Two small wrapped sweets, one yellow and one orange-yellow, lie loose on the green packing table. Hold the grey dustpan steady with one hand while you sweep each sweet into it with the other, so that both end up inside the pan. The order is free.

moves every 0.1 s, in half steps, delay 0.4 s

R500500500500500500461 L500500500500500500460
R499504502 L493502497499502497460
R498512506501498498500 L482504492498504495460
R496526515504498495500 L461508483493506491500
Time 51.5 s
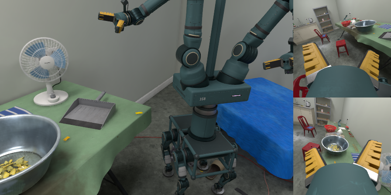C526 R458537522433507426429464561087e564492558 L644570478419507442447534578087e687502560

R492540525506496492500 L439514476489510485460
R489552530507494490500 L417524475488516477460
R487562536507494490500 L402532480487520475461
R486568542507494488500 L392538488483522473500
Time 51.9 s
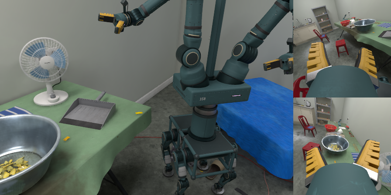C526 R458539523434508426428464560076e563492558 L641570477418508444450537578060e687502559

R486566542509494489500 L392542497482520475500
R488564543509494489500 L394546504482522475500
R488566543510494487500 L395548512482524475500
R486566542508494486500 L397548517482524477500
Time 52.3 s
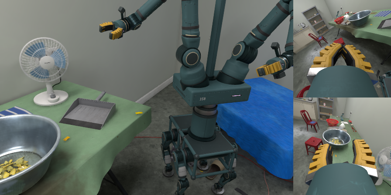C526 R456551531437516424424467555050e555492557 L622576472413516453467551579000e684504549

R486566544507494488500 L397550523481524479500
R488564543509494489500 L399552527483526480500
R488566543509494489500 L400554529483526480500
R488566543510494487500 L402554530482528481500
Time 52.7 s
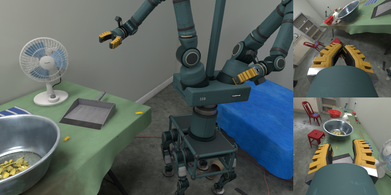C526 R453565540443527422418471550050e541494555 L599586474410527465491566574000e677507535

R486566542510494487500 L403552533481528483500
R487566545509496489500 L404554537481530483500
R486566542509496489500 L405554538483528484500
R487566540509494489500e438544508 L405556540482530486500
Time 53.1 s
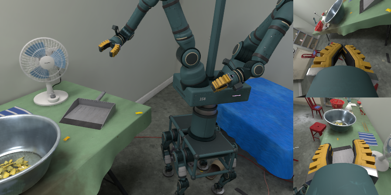C526 R451577548449535422414475545050e525500553 L580596479409535477512575565000e664512522

R487568540510494487500 L407556540483530488500
R489568541510496487500 L408556541483530488500
R488566538509496489500 L410554542483530488500
R486566538509496489500 L409556544482532490500
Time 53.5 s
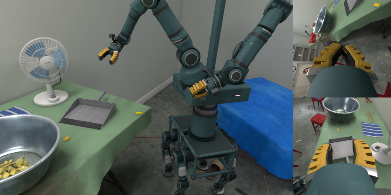C526 R448593559456546423410480539050e510509552 L557609488411545493536580547000e647518513

R486570538509496489500 L409558546482534490500
R487572536509494489500 L409558546483532493500
R488570534510494487500 L411556545485532494500
R487570529510496487500 L412556547485534496500e410554518
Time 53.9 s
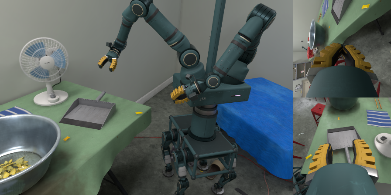C526 R446606566463554424407486535050e497519554 L539620496414551505550581529000e628526509

R487572525509496489500 L414556548485534496500e404554531
R486570518509496489500 L413558550486534496500e403560539
R488564512508496491500 L413560550486534498500e406566547
R491548505508498492500 L420556549487532499500
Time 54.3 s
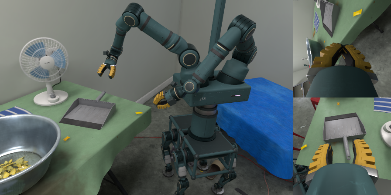C526 R443623575473563427405493530050e487532557 L517634508421558521560580502000e609538509

R494532504 L429550544489528500500
R497514501503500499500 L447536532493522501500
R500506500 L466526523496516500500
L483512510
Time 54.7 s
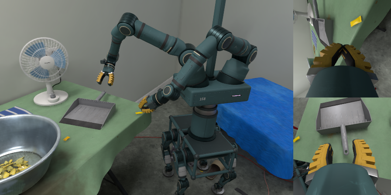C526 R440638578480569430404499527050e480544559 L499647519430562534559578478000e589551517

L494504504
L498500499499500502500
L501500498
hold
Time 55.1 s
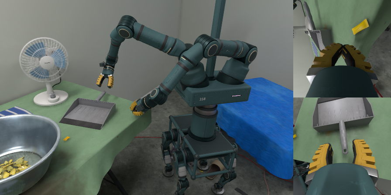C526 R439641578481570432404500526050e479547559 L489655525436565541555576466000e577563526

hold
L499502502
L497506501
L495510502e500512496
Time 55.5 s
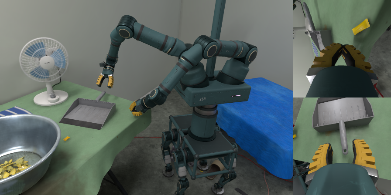C526 R439641578481571432404500527050e479547559 L489655525435564541554577465000e576564526

L495510502e501514492
L495510502e501514492
L495510502e504514491
L497510501
L500510500
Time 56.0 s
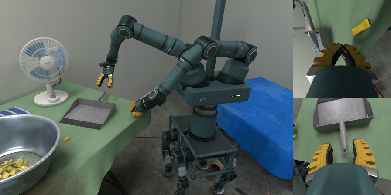C526 R439640578481570432404500527050e479547559 L488656526435564541554577465000e576565526

L500510500
L500510500
L498508499
L498506499
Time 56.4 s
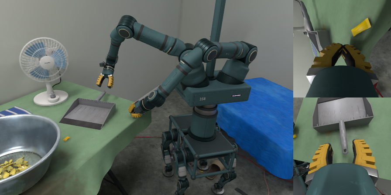C526 R439641578481571432404500527050e478547559 L487658526435564541554577465000e577568524

L500508500
L502510501
L500500500
hold
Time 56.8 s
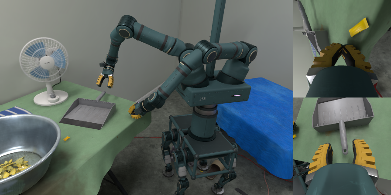C526 R439641578481571432404500527050e478547559 L487660526435564541554577465000e577570524

hold
hold
hold
hold
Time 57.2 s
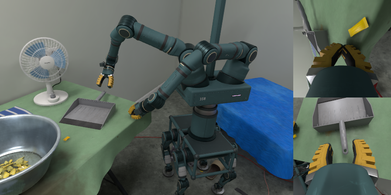C526 R440640579481570432404500527050e478547559 L487661526435564541554577465000e577570524

R496508494 L508494497
R494518489 L517486492
R491530481 L526478489
R490534478 L538476492
R493534480 L548484499
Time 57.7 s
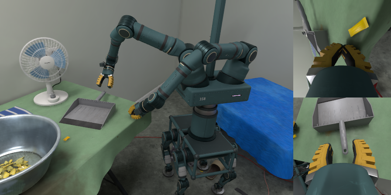C526 R439641578481571432404500527050e478547559 L487661526435564541554577465000e577570524

R494530482 L555492508
R496530483 L558496516
R496528483 L556496515501500498500
R497522488 L547500512e531482478
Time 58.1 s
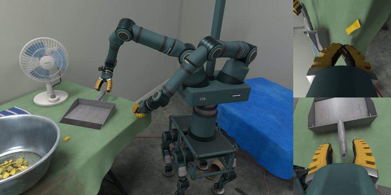C526 R437647574481570432404500526050e477551558 L494656524435564541554577465000e581564520

R498516490 L534500508e521488487
L517500505
hold
R500500500
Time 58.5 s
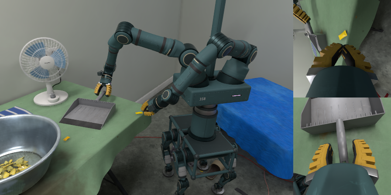C526 R436653571481570432404500526050e475555557 L506655527435564541555576466000e590558513

hold
R500500500500500500460 L500500500
R500500500500500500460
R500500500500500500460
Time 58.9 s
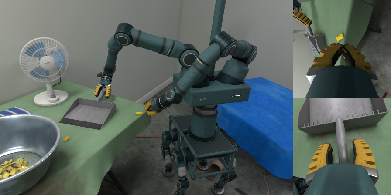C526 R436655570481571432404500526050e475556557 L509655528435564541555576466000e593557511

hold
hold
R500500500500500500464
hold
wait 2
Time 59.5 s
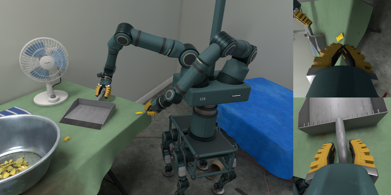C526 R436655570481571432404500526025e475556557 L509655528436565541555576466000e592557511

hold
hold
hold
hold
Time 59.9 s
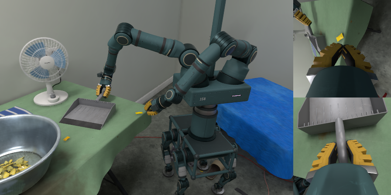C526 R436654570481571432404500526019e475556557 L509655528436565541555576466000e592557511

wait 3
R497502501500498500500
R495502511500492500500
R490502524500486500500
R483504540500478500500
R481504550500472500500
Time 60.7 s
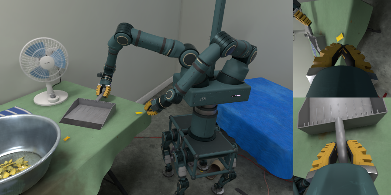C526 R436654570481570432404500526019e475556557 L509655528436565541555576466000e592557511

R482502551502470501500
R484500548502470501500
R485500546500470500500
R487500540500468500500
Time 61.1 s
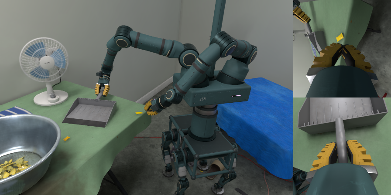C526 R434655576490570429401500513019e474560560 L509655528436565541555576466000e592557511

R491500535500468500500
R495500533500468500500
R497500527500468500500
R499500522500470500500
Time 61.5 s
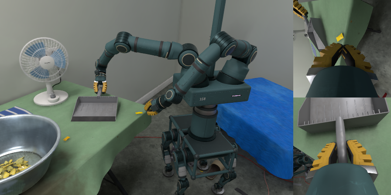C526 R430655586506571429400500491019e473570568 L509655528436565541555576466000e592557511

R504500515500468500500
R509500508500468500500
R516500498499468502500
R522500490499468502500
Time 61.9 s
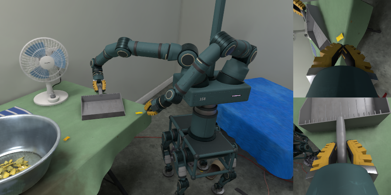C526 R429655593522571433405500468020e473579575 L509655528436565541555576466000e592557511

R521498487500476500500
R518498488500484500500
R509500493500490500500
R503500497
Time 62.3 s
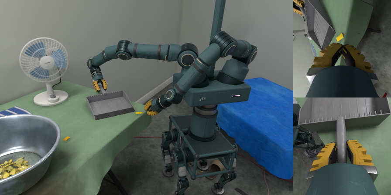C526 R431655594535571438413499450020e473583577 L509655528436565541555576466000e592557511

hold
R500500500500500500500
hold
Le516510483
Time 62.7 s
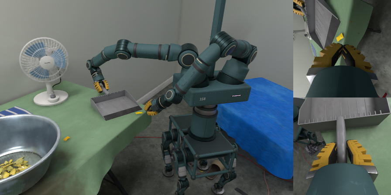C526 R435655592543571444421499439020e473581572 L509655528436565541555576466000e592557511

Le529524467
Le533530464
Le530528470
Le526528474
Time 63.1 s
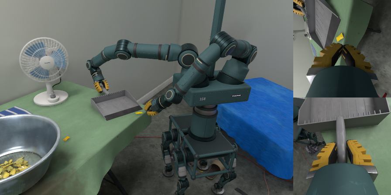C526 R435655591543571443421499439019e473581572 L509655528436565541555576465000e592557511

Le522524479
Le520520483
Le520518485
Le514522487
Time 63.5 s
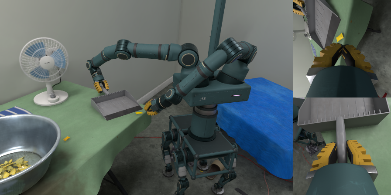C526 R435655592543571443420499439019e473581573 L509655528436565541555576466000e599562504

hold
L500500500e514520488
Le516520487
L501500498501500503500
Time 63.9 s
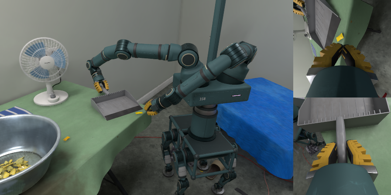C526 R435655591543571443420500439019e473581573 L509655528436565541555576466000e603567500

L500500500e513520490
L499500502500500500500e510522491
Le512518492
hold
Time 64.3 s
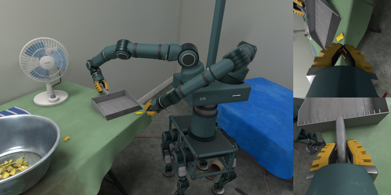C526 R435655591543571444420500439019e473581572 L509655528436565541555576466000e606571498

L500502500e512522492
L491512501500506500500e504536495
L483524504500510500500e488542503
R500500500 L478526510500508500500e479536508
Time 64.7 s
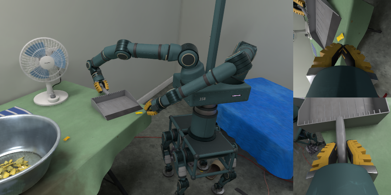C526 R435655591543571443420500439019e473581572 L509655528435564541555577466000e609575496

L478518515e478520510
L478508517e475508513
L473502517
L470500520
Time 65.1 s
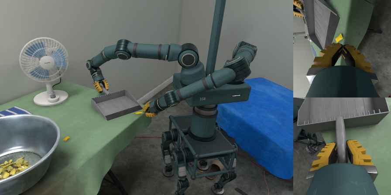C526 R435655591543571444421500439019e473581572 L506659528438564544553576464000e609581495

L466500523
L465500526
L463500525
L462500527
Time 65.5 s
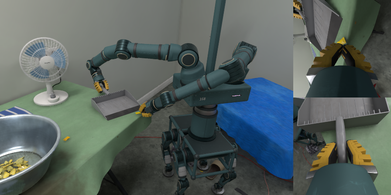C526 R435655591543571444421500439019e473581572 L501660532438564544553577463000e604584498

L462498527
L463496525
L464494524
L466492523
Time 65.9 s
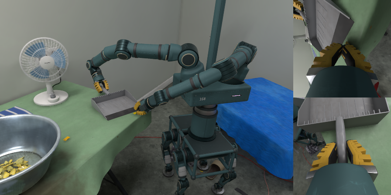C526 R435655591543571444421500439019e473581572 L494660537438564544553576463000e596585503

L468492523
L469494522
L472496519
L478498517
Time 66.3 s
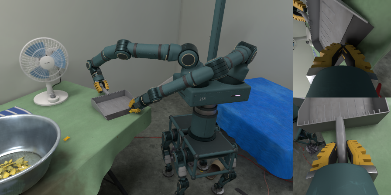C526 R435655591543571444421500439019e472581572 L486659543438564544553576463000e589585509

L478500515
L478502515
L476504516
L472504519
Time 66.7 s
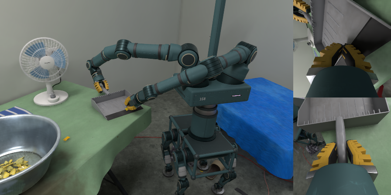C526 R435655591543571444421500439019e472581572 L480658547438565544553576463000e584586514

L472502520
L484494513
L500484500
L514470488
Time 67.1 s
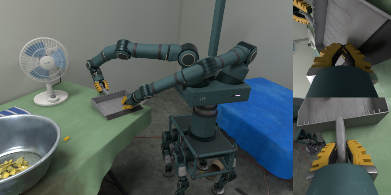C526 R435655592543571444421500439019e472581572 L475659550438564544553576463000e580587518

L522462485
L525460482
L527462483
L522468483
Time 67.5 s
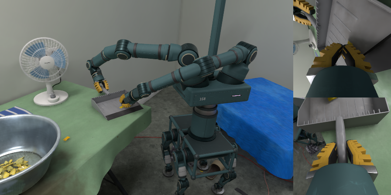C526 R435655591543571444421500439019e473581572 L472657553438565544553576463000e577587522

L515480489
L507492494
hold
L500500500
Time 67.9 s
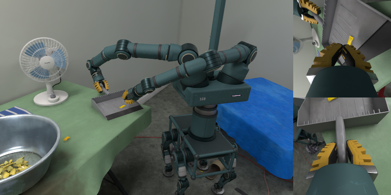C526 R435655592543571444421500439019e473581572 L478648549438564544553576463000e582579516

hold
L500498500500500500540
R501500498500504500500 L500496500503498497500
R504500495500510500500 L500492500509492495500
R508498491500518500500 L502484496513484490500
R513498486500526500500e497474481 L503478493519478486500
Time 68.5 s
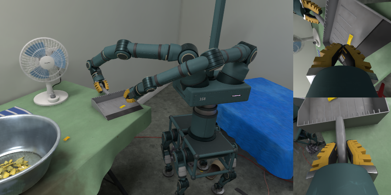C526 R435655591543571444421500439019e473581572 L479647548438564544553576463000e584576514

R516500483500530500500 L503476488522476483500
R519500482500534500500 L504476485525474482500
R520498478500534500500 L503476482525472482500
R524498475501534498500 L507482479525472482500
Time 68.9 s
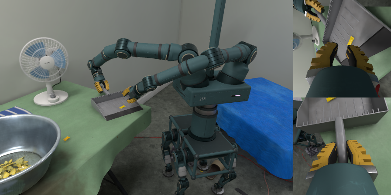C526 R436655591539571441417499445019e472579571 L479645547438565544558576471036e584574514

R526500474501534498500 L506484476523472482500
R530500471498534499500 L507488473525472482500
R530498470498532499500 L507492473524474484500
R534500467500534500500 L509496469525472482500
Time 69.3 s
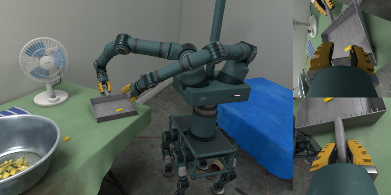C526 R440655586523571434406499466019e472571566 L480640544437565543571570497042e585568515

R535500465500532500500 L508498471525472482500
R537500464500534500500 L507500473525472482500
R540498463500532500500 L507506473525472482500
R544498458498532499500 L507508473525472482500
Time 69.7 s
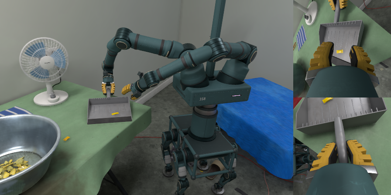C526 R445655581509571430401500487019e474562562 L481637540437566542577560520042e586564514

R544500458498532499500e511470474 L507512473522472483500
R544500458500532500500 L507514475522472483500
R547498457500532500500 L506516476524472484500
R548500455500530500500 L507520479524472484500
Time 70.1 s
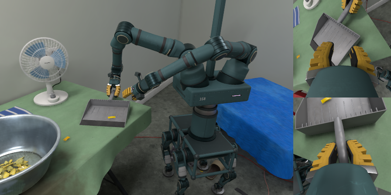C526 R454655572489571430401499514019e476554557 L483637533438567541577541549042e587562514

R547500457501528498500 L505522483524472484500
R543500460499526497500 L504524486522474485500
R535500469498520499500 L502518490516478487500
R521500481500512500500 L502512496509486493500
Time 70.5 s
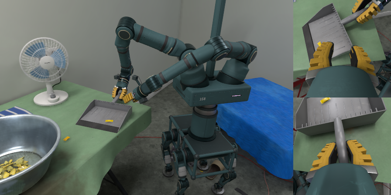C526 R463655563473570434407499537019e478548552 L484640527438567540568521570042e587563514

R510498491500506500500 L501506498505494498500
L500502500503498499500
L500498500
hold
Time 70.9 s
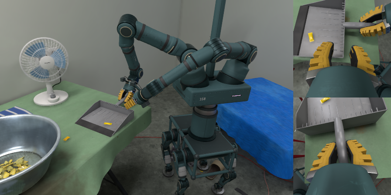C526 R472655554462571440416500554019e480545548 L485644524438568539555502584042e586565515

R500500500500500500536 L500502500
L497508503500502500500
L492516508
L487526510500502500500
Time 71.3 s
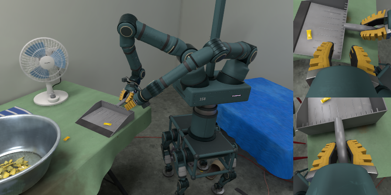C526 R474655553460571441417500556019e480544548 L485645524438568538552499585042e586565515

L483532510500502500500
L485530511500502500500
L485528509
L485528509
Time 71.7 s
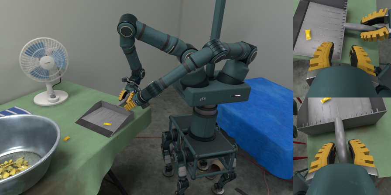C526 R474655553460571441417500556044e480544548 L484647525438568539553499585042e585567515

R498498499 L485526509
R498484499 L490522509
R500466500 L493516506
R501450498
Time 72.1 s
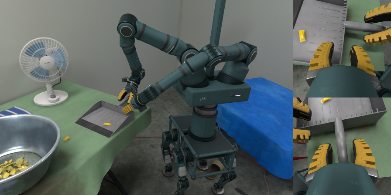C526 R474655553460571441417500556050e480544548 L481653527439568540554499584042e581573518

R498442495 L497502501
R495450491
R495462491
R496480494
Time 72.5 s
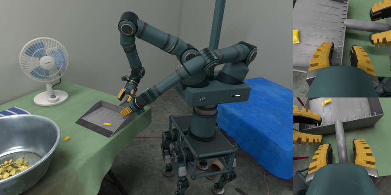C526 R474651553460571441417500556050e482540548 L479658528439568540554499584042e579578520

R497492497
hold
hold
R491496496501498503460 L500500500500500500460
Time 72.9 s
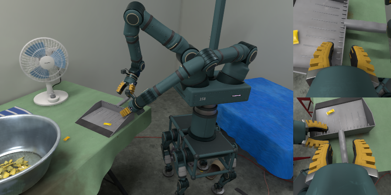C526 R473641552460571442417500556050e490529547 L478658529439568540554499584042e578579520

R477492488504492506460 L500500500500500500460
R455490472511484511460 L500500500500500500460
R438488456514478517460
R427490436517472520478 L501500498500500500472
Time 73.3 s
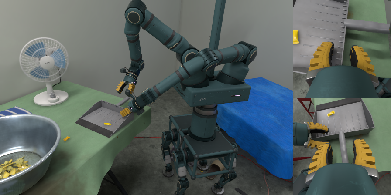C526 R472640551460571441417500556050e491528547 L478658528439568540554499584042e578579520

R423494421520468524500
R422500412522466525500
R426506408520466524500
R433512408518468523500
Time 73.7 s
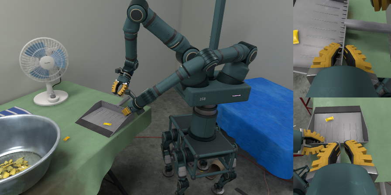C526 R462638544461572442411487544013e493525544 L478658528438568540554499584002e578579520

R434514406520468524500
R435516407521466522500
R435518403521464522500
R437520403520466524500
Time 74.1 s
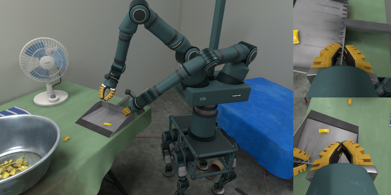C526 R447638528463574443407469520000e495525536 L478658528438568540554500584001e579578520

R438522402518466523500 L500502500
R441524405519466521500
R439528404519464521500
R442530408519464521500
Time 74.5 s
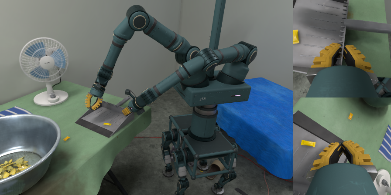C526 R431642505465576446414451487000e493532526 L478658528438568540554500584001e579578520

R445532411517466520500
R448532419515470520500
R455534428514472517500
R465530446512476514500
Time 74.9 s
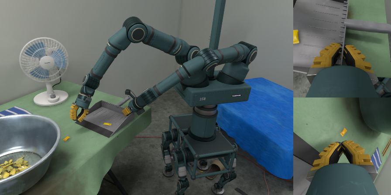C526 R418647484467579448429443459000e490543516 L478658528438568540554500584001e579578520

R472526460509482510500
R480518476506490507500
R490512487503494503500
R496504494
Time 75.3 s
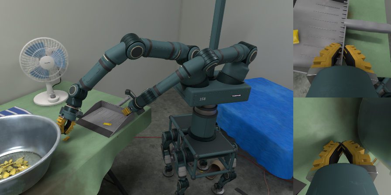C526 R407653467468580450449441438000e488560508 L478658528438568540554500584001e579578520

R498502499
hold
hold
R501514503500498500500
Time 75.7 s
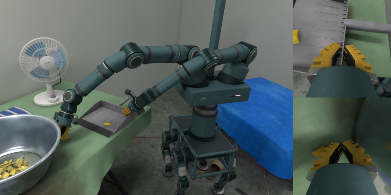C526 R404656462468581450456441432000e487571505 L478658528439568540554500584001e579578520

R503524503
R506524511502498501500
R512512518503498499500
R518504529503500497500
R523502538506500496500
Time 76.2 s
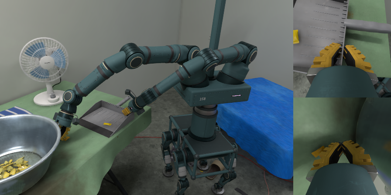C526 R404657462469581450457441432000e487572506 L478658528438568540554500584001e579578520

R529502549514500493500
R533502555518500488500
R536502559521500487500
R537504561523500488500
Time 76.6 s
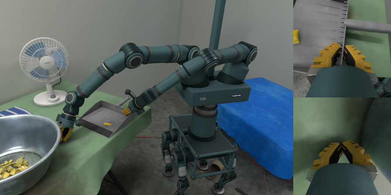C526 R406660466470582451457442431000e487570507 L478658528438568540554500584001e579578520

R536506559521500487500
R536508559521500487500
R532506553518500488500
R531504550515500491500 L500502500
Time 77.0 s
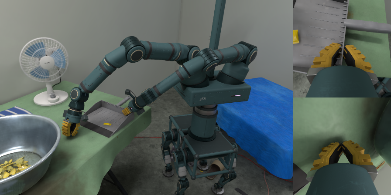C526 R413661478475589461453454425000e489563506 L478658528438568540554500584001e578578520

R527504544511500494500
R525500543509500495500
R522498540506500496500
R521500537503500497500e504486502
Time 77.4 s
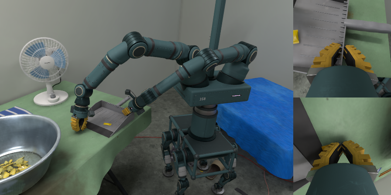C526 R421661490484595474450469419000e491558505 L478658528438568540554500584001e578578520

R518502534503500497500e504490502 Le502506494
R517504531503500497500
R517508531
R518512534
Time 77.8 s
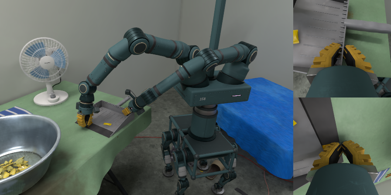C526 R426660498487597480449476418000e492553505 L479658528438568540554500584001e579578520

R521506533
R522504535
R509496519
R496484498
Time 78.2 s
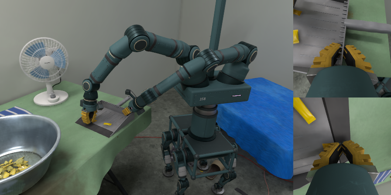C526 R430660505489598482448479417000e493551507 L479658528439568540554500584001e579579519

R486458481 L498502499
R480436476
R475420478
R468410482
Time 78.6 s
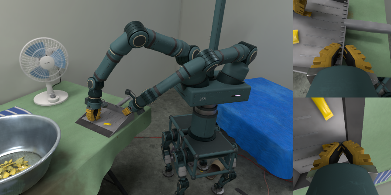C526 R434660511489598482448479417000e492547510 L479658528439568540554500584001e579579519

R474426489
R483450495
R491478496
hold
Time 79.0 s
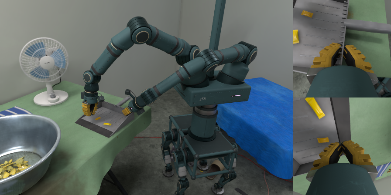C526 R430648507489598482448478417000e496542509 L478658528439568540554500584001e579579519

hold
hold
R500494500502500501540 L499502502500500500539
R502488501502500501540
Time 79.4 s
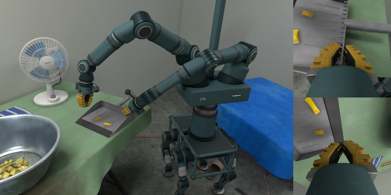C526 R426636506489598482448478417000e499537510 L478658528439568540554500584001e579579519

R504474502500500500540
R505464504500500500540
R505454504500500500529
R507450503
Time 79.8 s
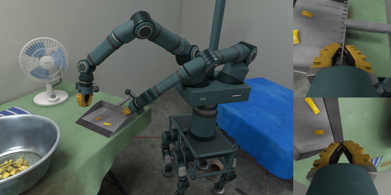C526 R426635506488598482448479417000e499537509 L478658528438568539554500584001e579579519

R505450504
R506458502 L500498500
R503472503 L503494497
R502484501 L507486494
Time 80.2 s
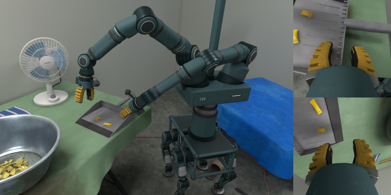C526 R427627506488598482448479417052e502532511 L478659528439568540554500584046e579579519

R500494500 L513474490
R500498500 L521460487
L530448480
L538440477
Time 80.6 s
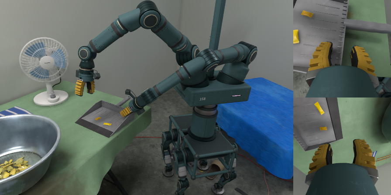C526 R428619507488598482448479417052e505526513 L479658528439568540554500584047e579579519

L548436470
L555436467
L559436464
L555446469
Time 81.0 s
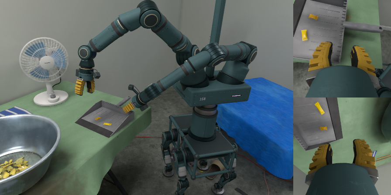C526 R428618507488598482448479417052e505526513 L483650526438568539554500584047e583570515

L540462478
L525478487
L511490494
hold
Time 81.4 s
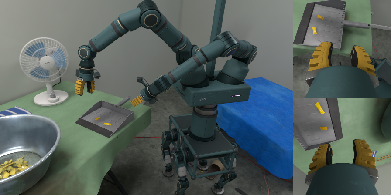C526 R428618507488598482448479417052e505526513 L496635518438568539553500584047e595556509

hold
hold
hold
hold
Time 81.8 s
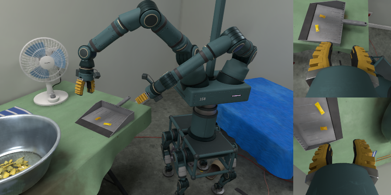C526 R428618507488598482448479417052e505526513 L500630515438568540554500584047e601551507

hold
hold
hold
hold
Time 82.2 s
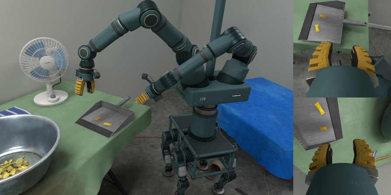C526 R428618507488598482448479417052e505526513 L500630515438568540554500584047e601551507

hold
hold
hold
hold
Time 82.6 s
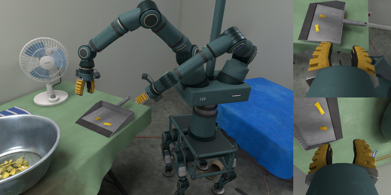C526 R428618507488598482448479417052e505526513 L500630515438568540554500584047e601551507

done
